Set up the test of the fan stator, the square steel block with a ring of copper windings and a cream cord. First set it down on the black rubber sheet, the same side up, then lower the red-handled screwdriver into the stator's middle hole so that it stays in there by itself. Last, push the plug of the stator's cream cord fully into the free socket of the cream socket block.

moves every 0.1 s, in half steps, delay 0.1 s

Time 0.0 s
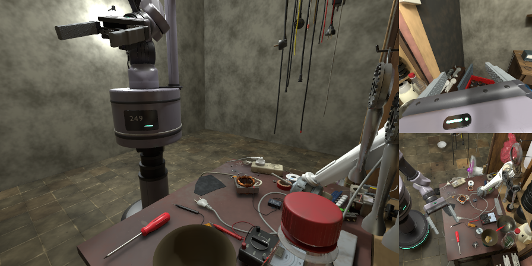C516 R445475352470529409405484526110e448390457

hold
R500504500
R500514500e500514500
R500526500e500528502
R500536500e500538502
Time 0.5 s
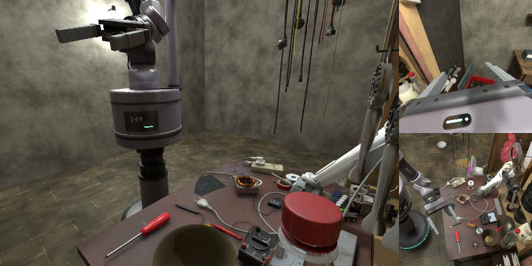C516 R445478352470529409405484526110e448393456

R500546500e502542496
R500552500e503546492
R500546500e502544496
R500540500e500540500
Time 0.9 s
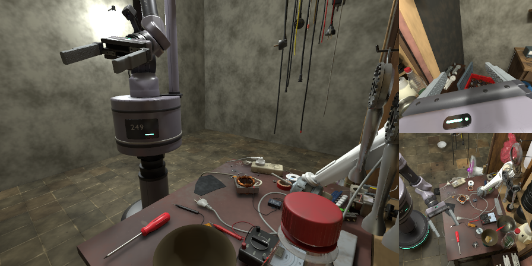C516 R445489352470529409405484526110e449403455

R500538500e500540500
R500540500e500540500
R500540500e500540500
R500538500e500540500
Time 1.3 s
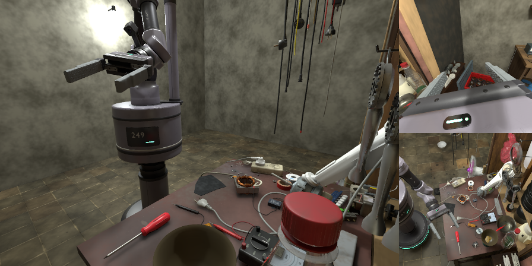C516 R445498352470529409405484526110e449412455

R500538500e500538502
R500538500e500540502
R500540500e500540500
R500538500e500540500
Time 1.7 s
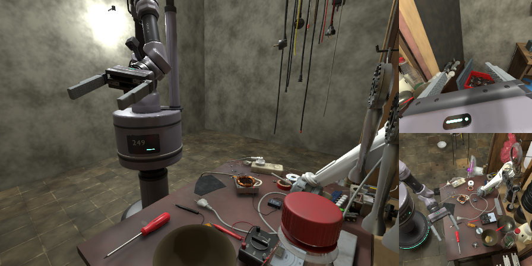C516 R446507352470529409405484526110e449421455

R500536500e498538502
R500530500e497536508
R500518500e497524508
hold
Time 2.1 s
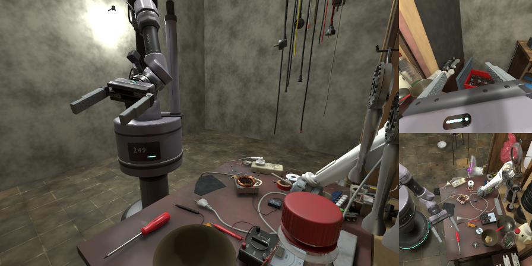C516 R445513352470529409405484526110e448428457

hold
hold
hold
hold
R516508512502500500490
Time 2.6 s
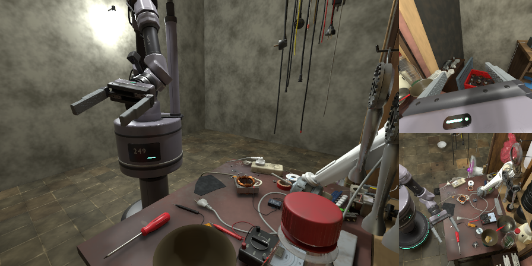C516 R446513352470529409405484526110e448428457

R533518526506498497500
R551528538510496497500
R564536547511496495500
R573540554513496494500
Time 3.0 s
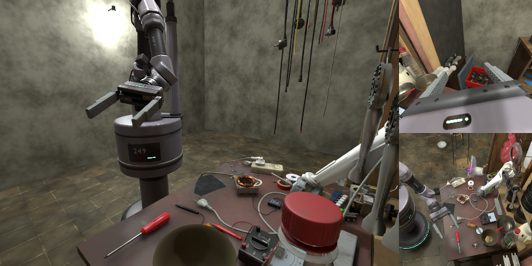C516 R454518359472534410404484524100e453428459

R575540558515496494500
R577542560515496494500
R577544560515496494500
R577544560515494494500
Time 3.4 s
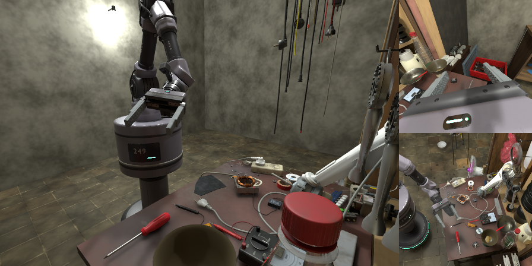C516 R471526372476544413403486520100e461429463

R577542560515494494500
R577542560515496494500
R579542557515496494500
R579542559515494494500
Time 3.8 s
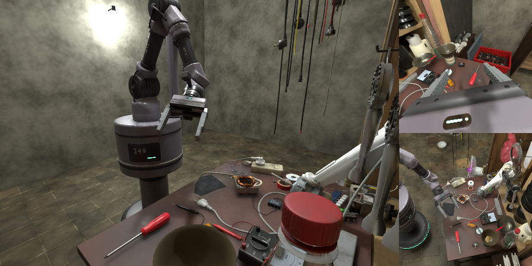C516 R488535385481553417402488515100e470431467

R577542560515494494500
R577542560515496494500
R579542559515496494500
R579542559515494492500
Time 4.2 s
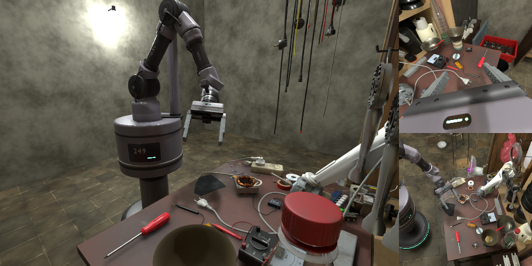C516 R505545398485562423401491511100e479435471

R577540560517494492500
R578540562517494494500
R580542561515494494500
R579546557515494492500
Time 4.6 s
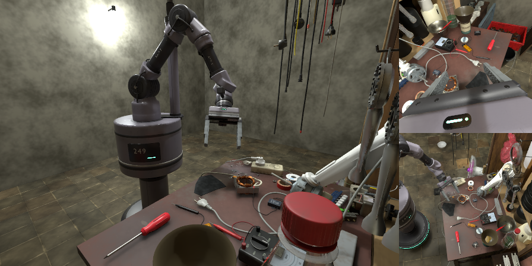C516 R522554412491570429400494507100e488441476

R574550548517494492500
R559558523517494492500
R542564499515496492500
R523554487511496495500
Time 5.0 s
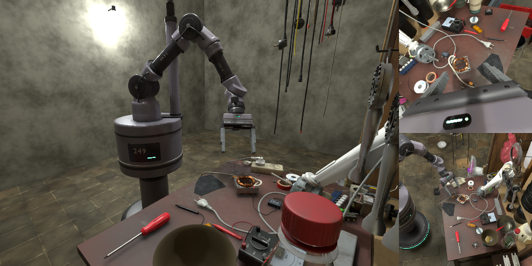C516 R537565419496578437400498503100e496449475

R508534483507496495500
R501516488
hold
R502500500502500500500
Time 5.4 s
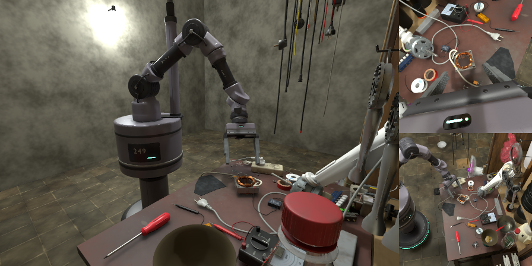C516 R538572417499581441400500501100e497451472

hold
R500500500
hold
hold
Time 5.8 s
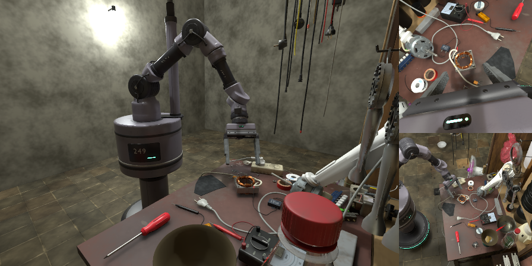C516 R538572417499581441400500502100e496451472

hold
R501516494
R502532486500498500500
R502542480
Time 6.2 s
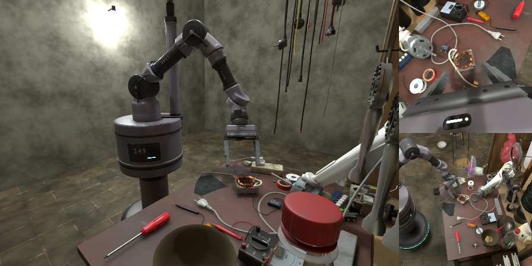C516 R539576415499581441400500501100e498454470

R501546478
R501544478
R500536480500498500500
R500528482
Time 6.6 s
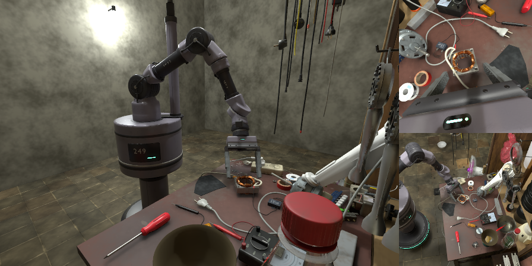C516 R539585410499581442400499500100e501461466

R500520486
R499512492
hold
hold
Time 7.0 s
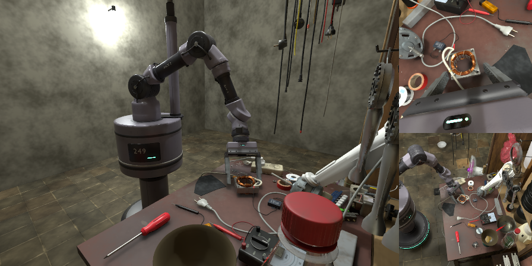C516 R539588408500581442400500500100e502464464

hold
R502500500500500500460
R502500500500500500460
R500500500500500500460
R498500500500500500460
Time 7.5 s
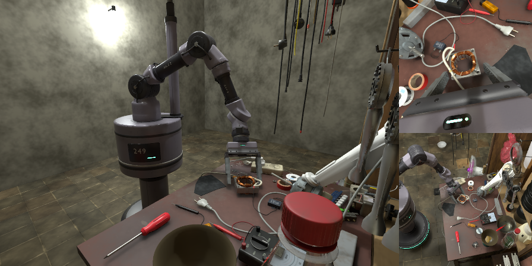C516 R539588408500581442400500500088e502464464

R500500500500500500460
R500500500500500500490
R496490502500500500490
R487474506500500500490
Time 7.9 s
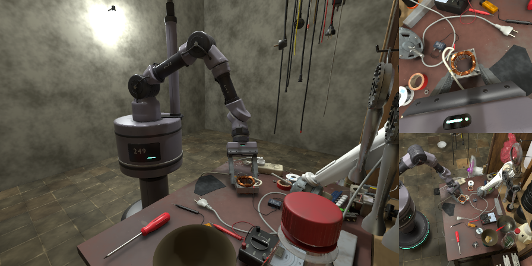C516 R539588408500581442400500500072e502463464

R469460510
R448456518
R430464524498500500500
R415478528
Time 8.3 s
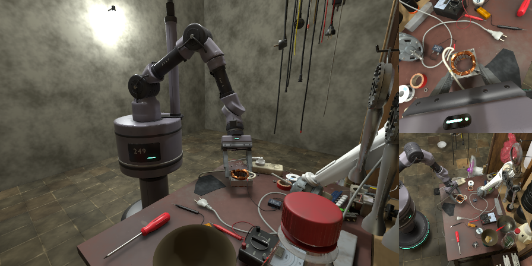C516 R530580411501581442400501499072e495452466

R413496528
R422510525
R440516519
R457516515
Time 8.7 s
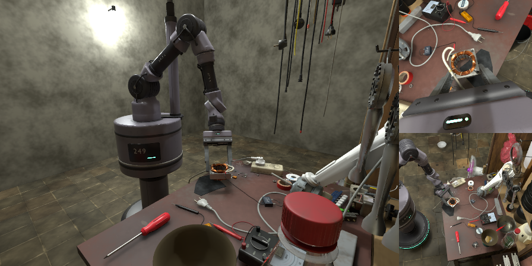C516 R513580417501581441400501499072e492448467

R477512509
R490504503
hold
hold
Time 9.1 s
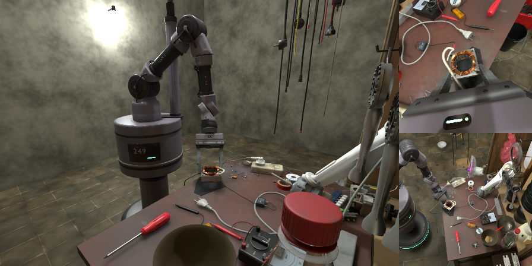C516 R509582419500581442400500500072e493449466

hold
hold
R500508502
R500520502
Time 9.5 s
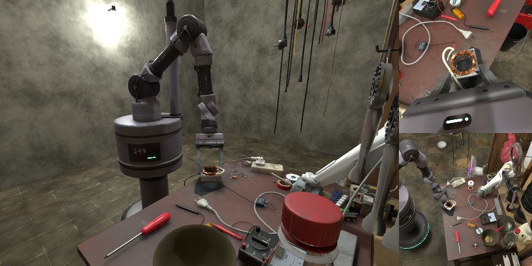C516 R509583419500581442400500500072e493450466

R500522502
R498518502
R498508502
hold
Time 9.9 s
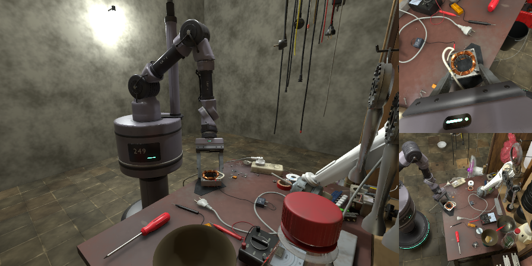C516 R509587419500581441400500500072e496454465

hold
hold
hold
R500502500500500500516
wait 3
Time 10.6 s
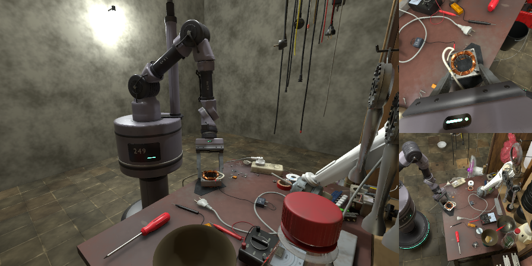C516 R509587419500581441400500500072e496454465

hold
hold
R500492502
R499472510
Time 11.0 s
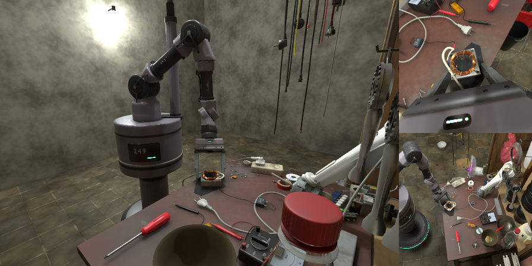C516 R509587419500581441400500500088e496453465

R495450513500502500500
R488430501498508500500
R476426481498516500500
R462446446498526502500
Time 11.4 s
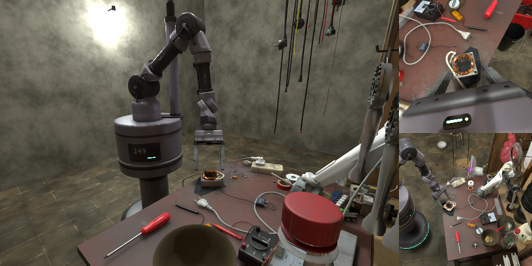C516 R507575420498581441400500504088e487442469

R450468417496532502500
R447482405496534502500
R445490404496536502500
R447502405496536502500
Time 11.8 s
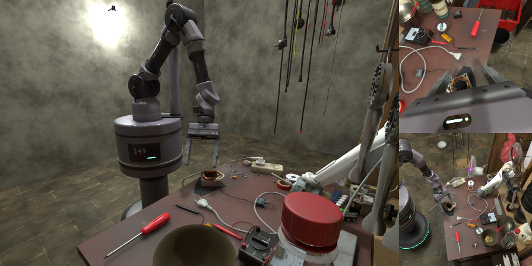C516 R496568402484580442404500527088e480442459

R447512405494536503500
R447522407494534503500
R450528413494532503500
R455528421494530503500
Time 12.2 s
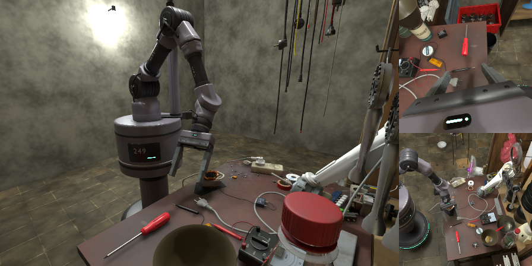C516 R484572382468578447414499551088e479451445

R462526432496526500500
R472520451496518500500
R482512470496512500500
R492506487
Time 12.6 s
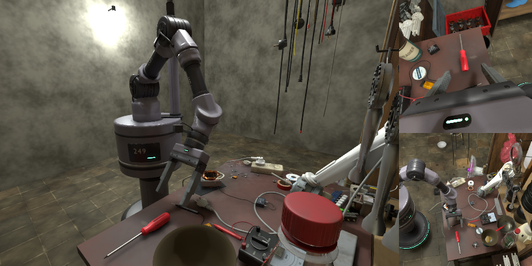C516 R477577369458577452424499565088e478459437

hold
hold
R500500500
hold
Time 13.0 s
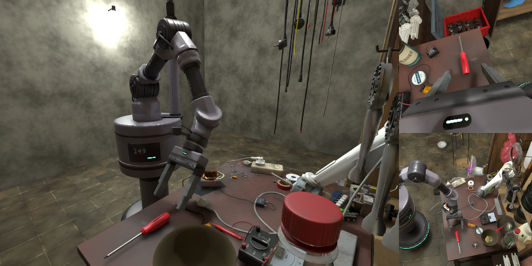C516 R476577368458577452425500566088e478459436

hold
R493512491500500500460
R488524481500498500460
R485532478500498500460
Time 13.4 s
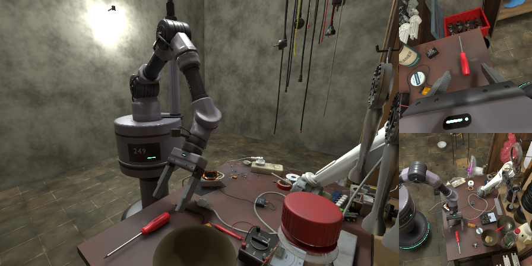C516 R475580366458577452425500566078e477461435

R483532478500498500460
R484530480500498500481
R488524483
R490518487
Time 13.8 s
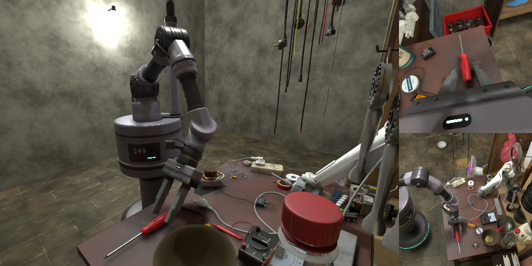C516 R472587362458577452424500565037e476467430

R491516491
R495510494
hold
hold
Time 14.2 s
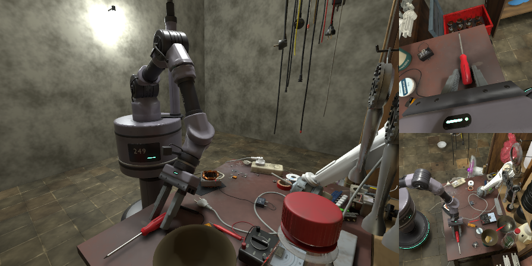C516 R470589361458577452424500565037e476469429

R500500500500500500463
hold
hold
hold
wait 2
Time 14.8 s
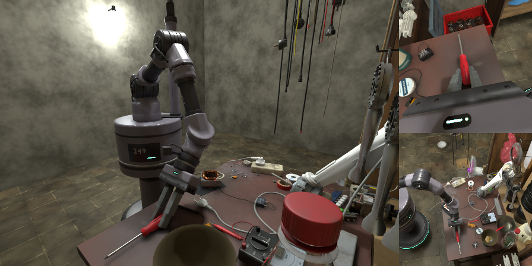C516 R470589361458577452424500565021e476469429

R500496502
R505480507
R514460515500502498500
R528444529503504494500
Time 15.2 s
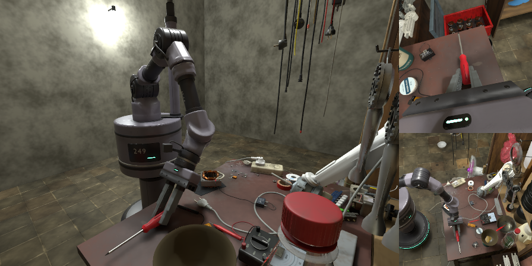C516 R472584362459577451424501565021e476465431

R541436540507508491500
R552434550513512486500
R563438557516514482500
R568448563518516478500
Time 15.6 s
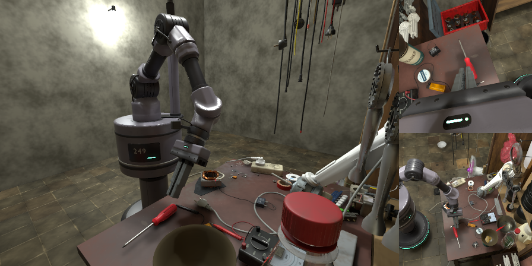C516 R483570373464584459430504571000e475452441

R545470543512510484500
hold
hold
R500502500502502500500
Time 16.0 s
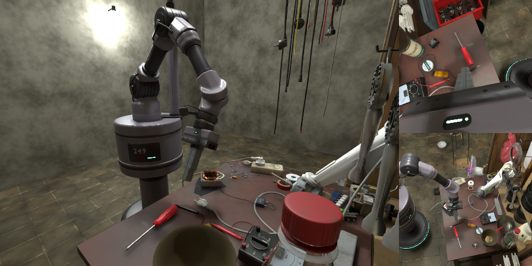C516 R489566378468588465433505574000e475449444

hold
hold
R489512495502492500539
R479526490506484499500
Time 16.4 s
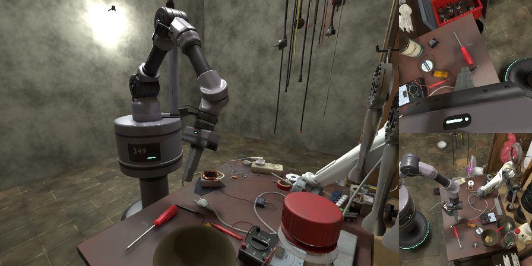C516 R488567378468588466432504573000e475449443

R468538484508476499500
R460548481508472499500
R461554480508474497500
R467558480506480497500
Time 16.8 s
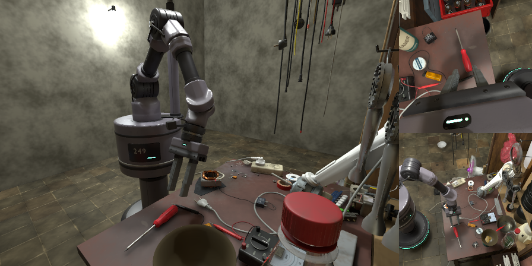C516 R480578374476591466419500559039e470452437

R478552480
R486542483500496500500
R492534487
R495528491
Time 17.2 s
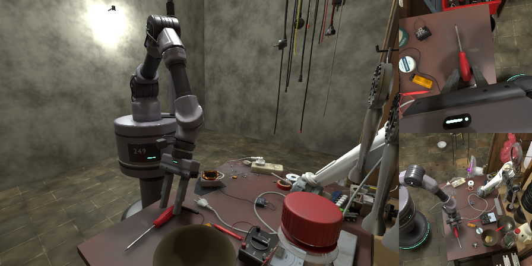C516 R476588370477591466416499555039e469459431

R497514494
R500504498
R500502498
hold
hold
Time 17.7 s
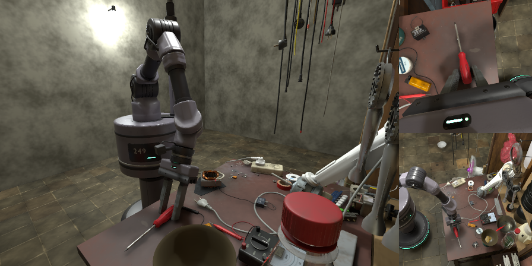C516 R476590369478591466416500555039e469460430

R500502498500500500461
hold
hold
hold
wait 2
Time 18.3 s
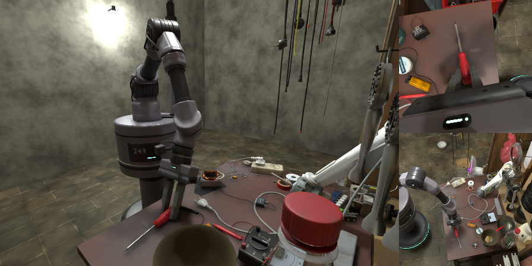C516 R476590369478591466416500555024e469460430

R502490504
R507470511502502500500
R517448524506502497500
R529432539511502495500
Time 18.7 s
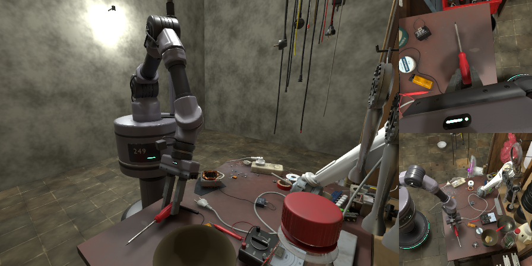C516 R478583372479592467417500555024e469455434

R540426554517504494500
R550428565523504491500
R559434572529504489500
R563444579533504486500
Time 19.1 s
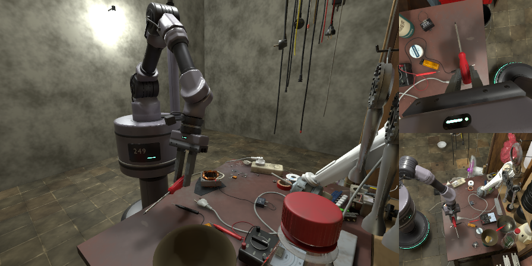C516 R488567385484597482418497557024e468444443

R568452583532504484500
R570456585534506484500
R570458587536506484500
R572460586536506484500
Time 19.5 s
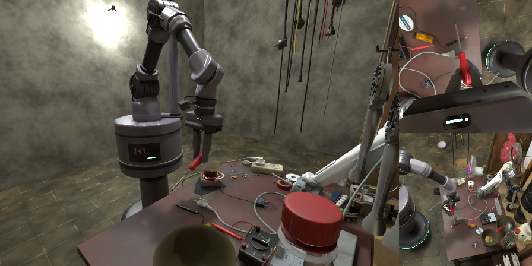C516 R503557404494600505420492559024e468440449

R572460586536506484500
R572462584536506482500
R567470579536506482500
R561480572534504484500
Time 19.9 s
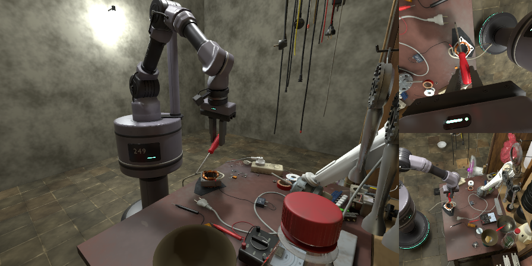C516 R518550422506595530421487560024e471440451

R551490557529504487500
R535498540521504490500
R521500522513502492500
R509500509
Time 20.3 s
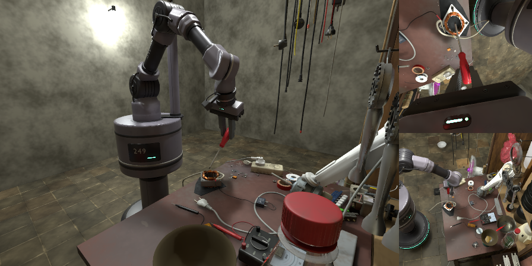C516 R527549431514589544421483559024e473443450

hold
hold
R496522498
R493544495498500502500
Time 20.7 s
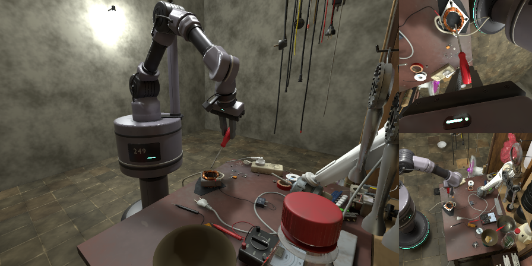C516 R527551431514588544421483559024e474444449

R491554491496500502500
R491552491496500502500
R493542493494502505500
R495532494493500507500
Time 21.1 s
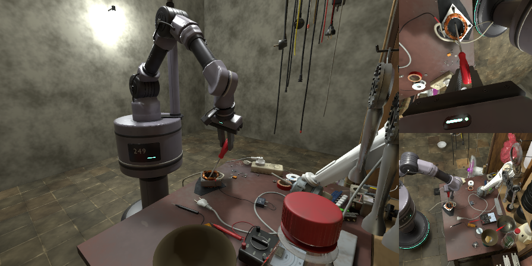C516 R525562429512590543422482560024e476449445

R496526498493500505500
R498522498494500505500
R500512498
hold
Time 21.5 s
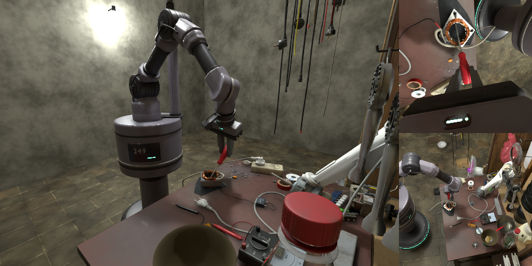C516 R524566429508592539423481560024e478450445

R498502498
hold
R500500500500500500500
hold
hold
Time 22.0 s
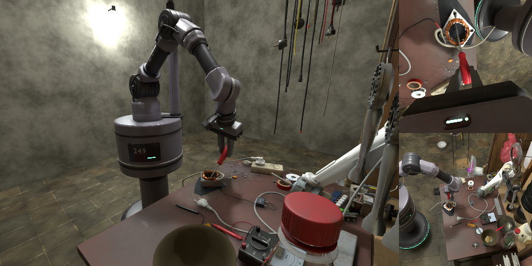C516 R524566429509592539423481560024e478450445

hold
R500500500500500500517
hold
hold
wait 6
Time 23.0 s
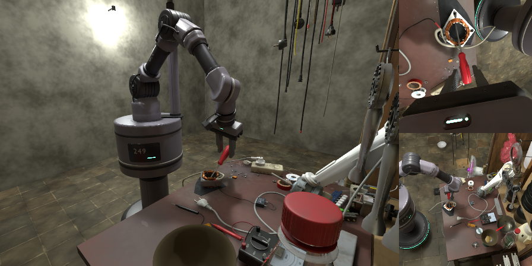C516 R524566429508592539423481560041e478450445

R499486494
R497466488498500500500
R508456499492502503500
R526456517485502508500
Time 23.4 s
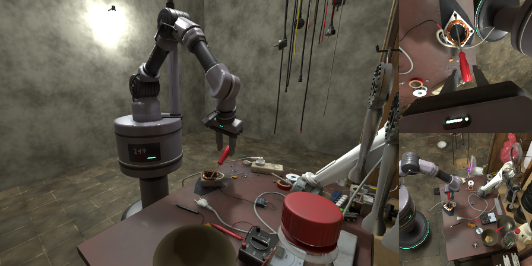C516 R524561428509592538423482561041e477447448

R545474539477504513500
R555500558472506515500
R558522568470506516500
R558532566469506514500
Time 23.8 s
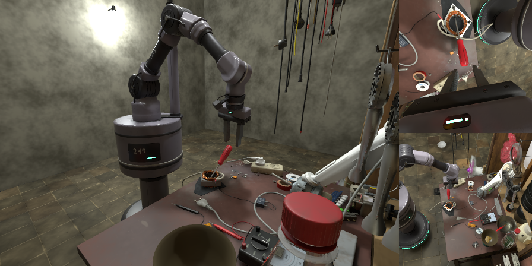C516 R534558437500598520427486567041e484443462

R555542558469506514500
R555552554469508514500
R550556549471506513500
R543552543473504511500
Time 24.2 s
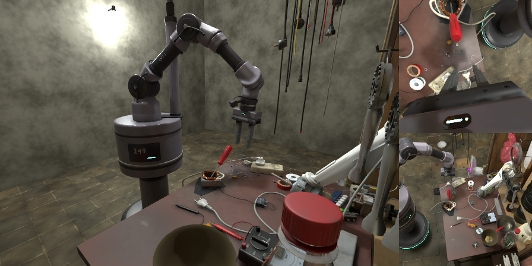C516 R547568450488599497431494573041e498452474

R532540533479504508500
R520528520487504506500
R511514509
hold
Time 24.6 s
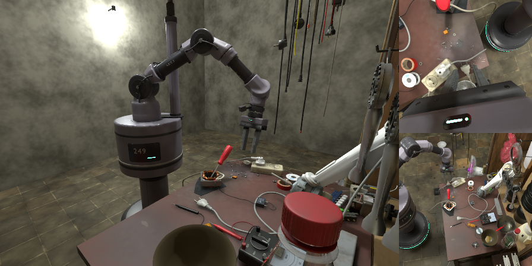C516 R553576457482597484434500575041e505460480

R500502500
hold
R500500500
hold
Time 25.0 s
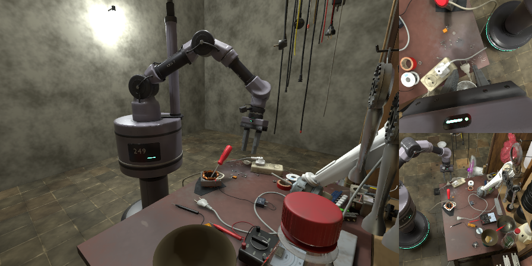C516 R553576457482597484434500575041e505460480

hold
R505520509500496500500
R510538517500492500500
R505548509496488502500
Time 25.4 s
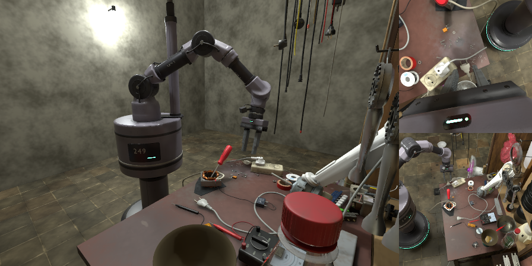C516 R554579458482597484432500573041e507463481

R496548498491484507500
R488532487485488514500
R484512480480494516500
R486504483476498519500
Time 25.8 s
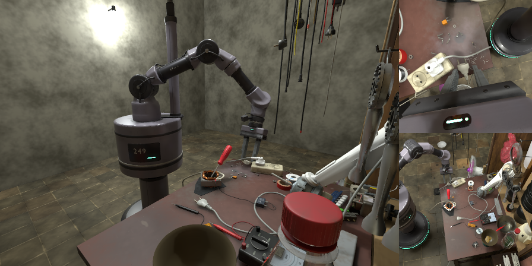C516 R553587457476594474426500567041e511470483

R493502491474502523500
R495502494475506525500
R498502496474510523500
R498504498476510521500
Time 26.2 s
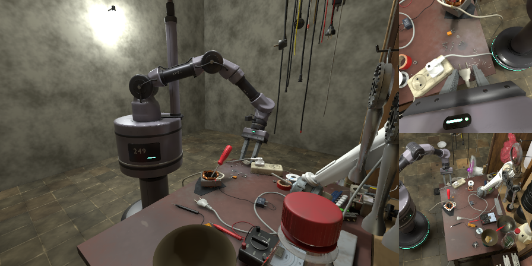C516 R551587455460582460428499569041e516485488

R498504500478510521500
R500502500484508516500
R500502500489506509500
R498500500494504505500
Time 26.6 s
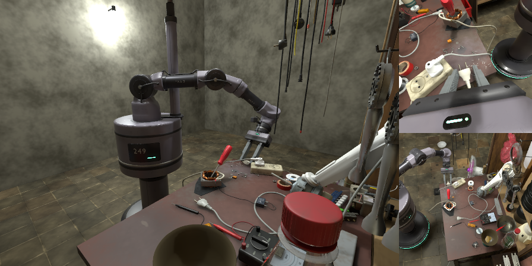C516 R551588455448571453433500574041e518501491

R498500500
hold
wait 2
R500500500500500500460
hold
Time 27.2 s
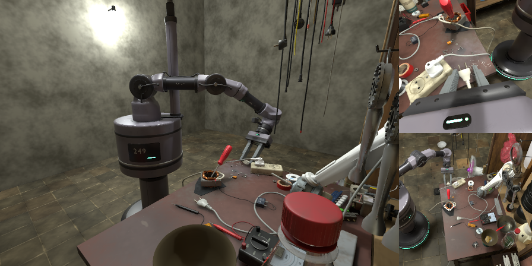C516 R551588455446569452434500575041e518502491

hold
hold
hold
hold
R498496502
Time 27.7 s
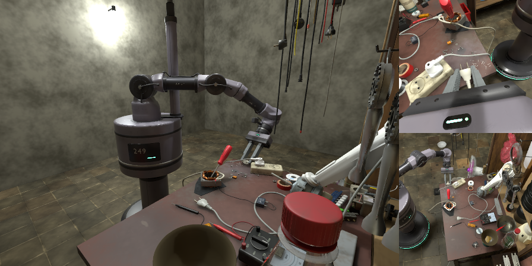C516 R551588455446569452434500575031e518502491

R493488507502502496500
R489476511505506489500
R487462514508510481500
R489454511509512475500
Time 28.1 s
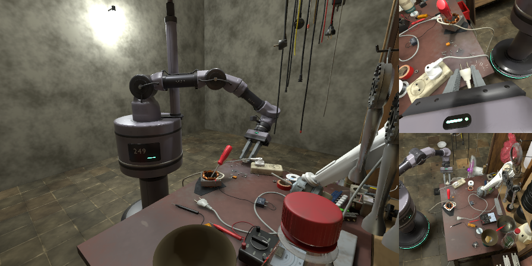C516 R549585457449573455436503576031e517488490

R495450507511516471500
R506454499510516469500
R515462492510516467500
R524472485508514465500
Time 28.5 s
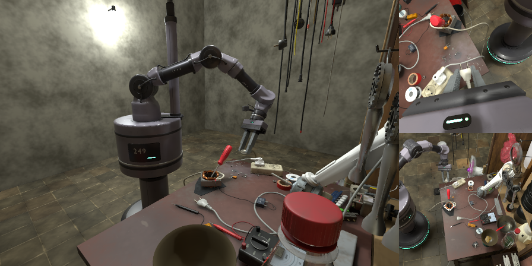C516 R549575457464586465446511583031e509466487

R530482480506512465500
R534486478506512465500
R535486476508510465500
R535486476508506463500
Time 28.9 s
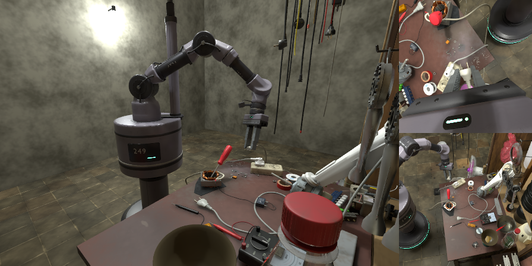C516 R556571453484595472459520589031e503457482

R535486476506504461500
R534488478506504461500
R534490478506504463500
R532494478506504463500
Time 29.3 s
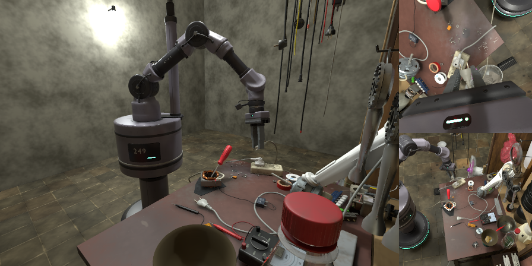C516 R564568448511597476469526591031e497450478

R530498478506506461500
R529502476508508461500
R530504478508506463500
R528508479508508463500
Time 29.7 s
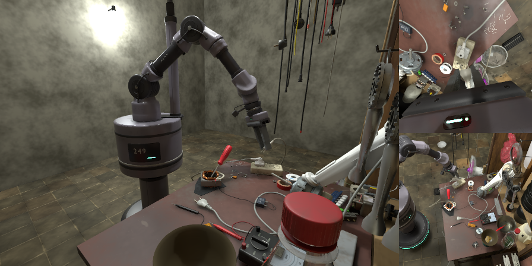C516 R570568443536591480482528594031e494448473

R528512479508508463500
R526516481508508465500
R522518481506508467500
R517516486505506473500
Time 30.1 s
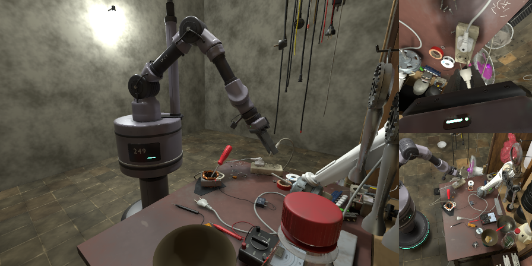C516 R576571438557580482495526597031e495451468

R513512488504504481500
R507508495503502488500
R502502498
hold
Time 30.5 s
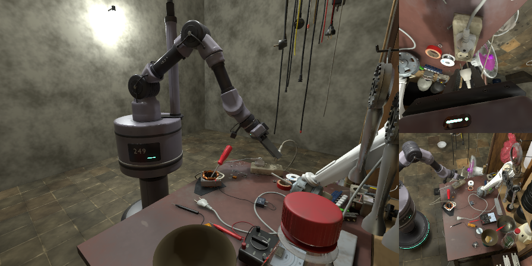C516 R579573436566573482501523597031e496454465

hold
hold
hold
R500502500503504494500
R498502498507506489500
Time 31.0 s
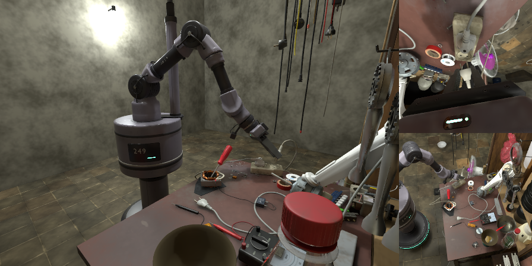C516 R578573436567572482503522597031e497455465

R498504496508508483500
R496506496512510479500
R498504498511510477500
R496504496511512477500
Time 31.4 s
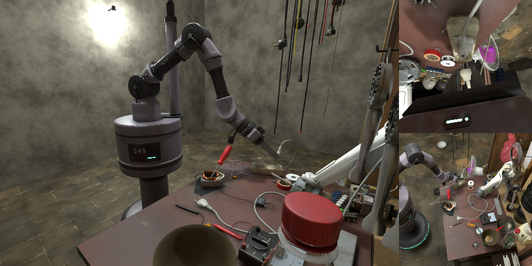C516 R578574435576563482512514598031e497458462

R495506494513512476500
R496506496511510477500
R498506498510510479500
R498506498508508485500
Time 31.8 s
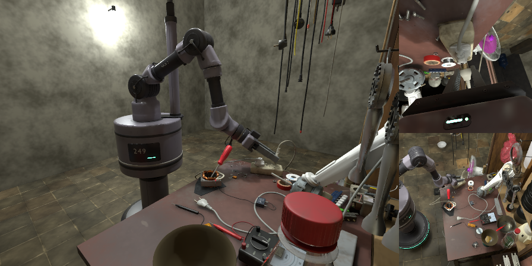C516 R577575435583551480522502597031e500464459

R498504498505504489500
R498504498503504492500
R498508500
R498510500502502496500
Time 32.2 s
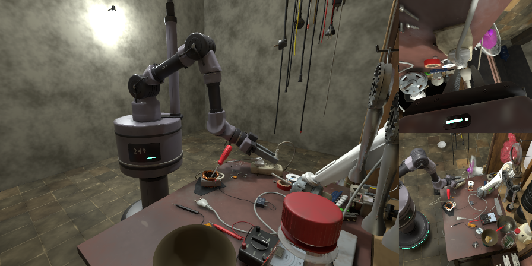C516 R576576434586547479525498597031e501467458

R500510500
R500510500
R500510500
R500510500
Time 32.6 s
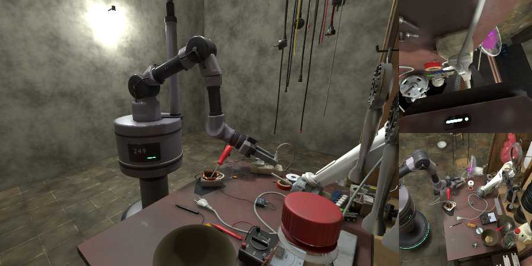C516 R576578434586546479526497597031e502469457

R500512500
R500514500
hold
hold
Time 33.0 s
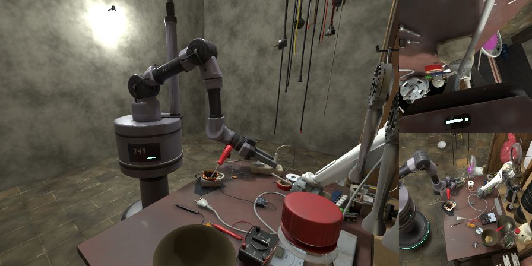C516 R576580434586545478526497597031e503471457

R500504500
hold
hold
hold
R500500500500500500500
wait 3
R500500500500500500510
R500500500500500500508
hold
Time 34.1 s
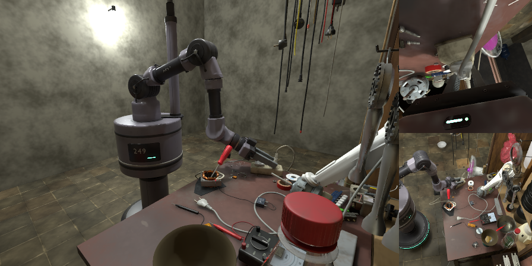C516 R576580434587545478526497597040e503471457

hold
R502500500500500502500
R502500500501500510500
R504496500502500518500
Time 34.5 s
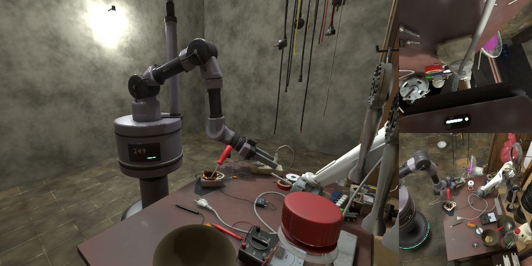C516 R576580434585548478526497597039e502470458

R504492500503500524500
R504492500503500526500
R502494500503500522500
R502494498502500514500
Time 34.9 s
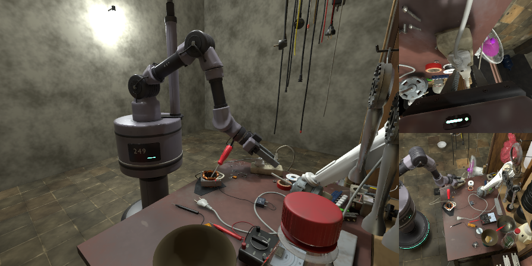C516 R577579434576562480526500597039e500462461

R500496498501500508500
hold
hold
R500500500500500500461
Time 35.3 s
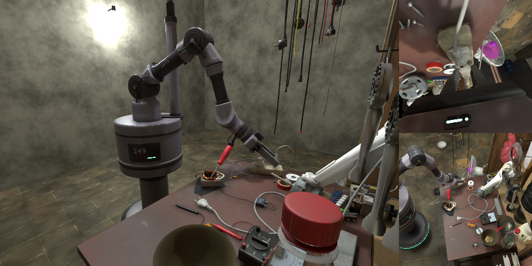C516 R577578434574564480526500597039e499461461

hold
hold
hold
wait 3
R500504500500500496500
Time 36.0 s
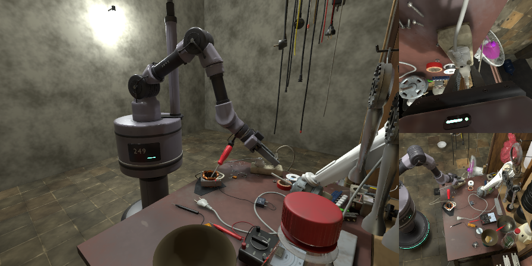C516 R577578434574564480526500597031e499461461

R500510500499500494500
R500516500500500496500
R500522500
R500526502
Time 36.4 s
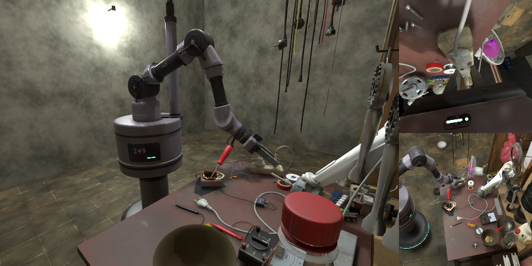C516 R577579434577561479526500597031e500463461

R500530502
R500524500502500502500
R500522500
R500514500
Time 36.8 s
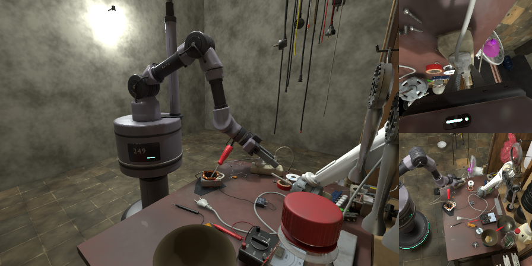C516 R577580434578560479526500597031e501465460

R500508500
R500502500
R500500500
R500498500
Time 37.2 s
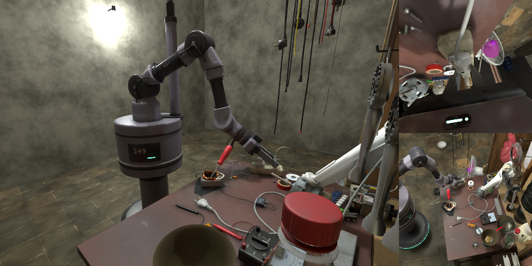C516 R577580434576561480526500597031e500464460

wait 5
R500498500
hold
hold
R500498500500500500515
hold
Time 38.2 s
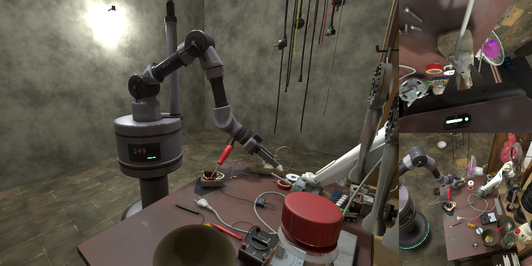C516 R577580434576561480526500597031e500463460

hold
hold
hold
R492488503
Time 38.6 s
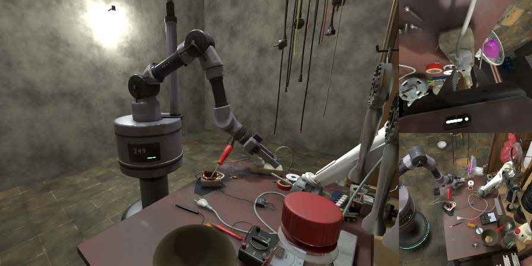C516 R577580434576561480526500597046e500463461

R484470504
R475450507
R469432508
R471424507
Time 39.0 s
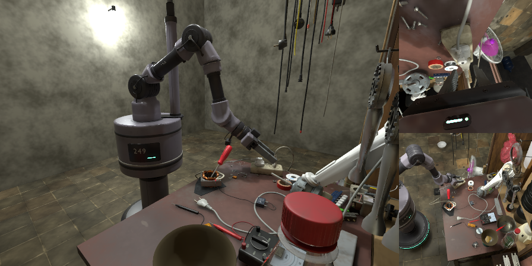C516 R573571435576561479526500596046e494453463

R477426507
R485440506
R490458503
R496478500
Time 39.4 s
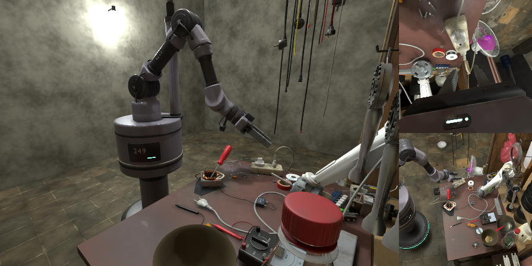C516 R568556437576561479526500597046e485442467

hold
R500498500
hold
hold
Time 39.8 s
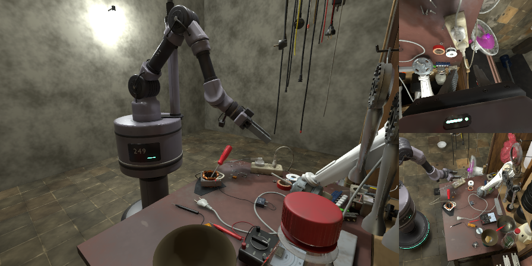C516 R568554437576561480526500597046e484441467

hold
hold
hold
R500502500
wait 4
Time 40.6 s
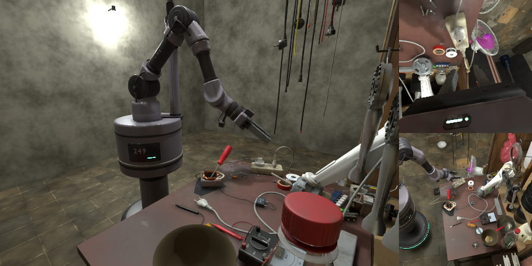C516 R568555437576561480526500597046e485441467

hold
hold
hold
hold
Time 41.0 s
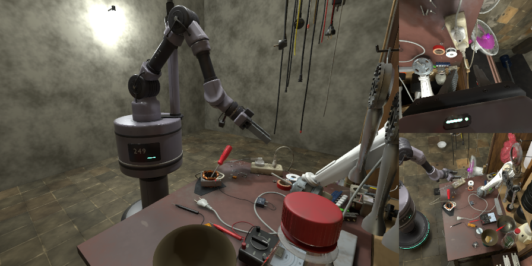C516 R568555437576561480526500597046e485441467

hold
hold
hold
hold
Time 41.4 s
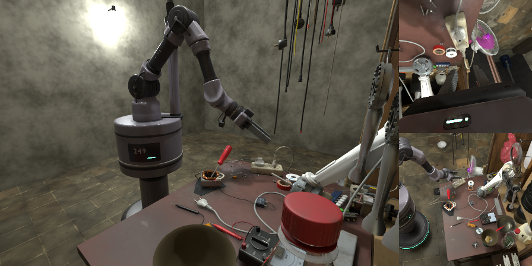C516 R568555437576561480526500597046e485441467

done
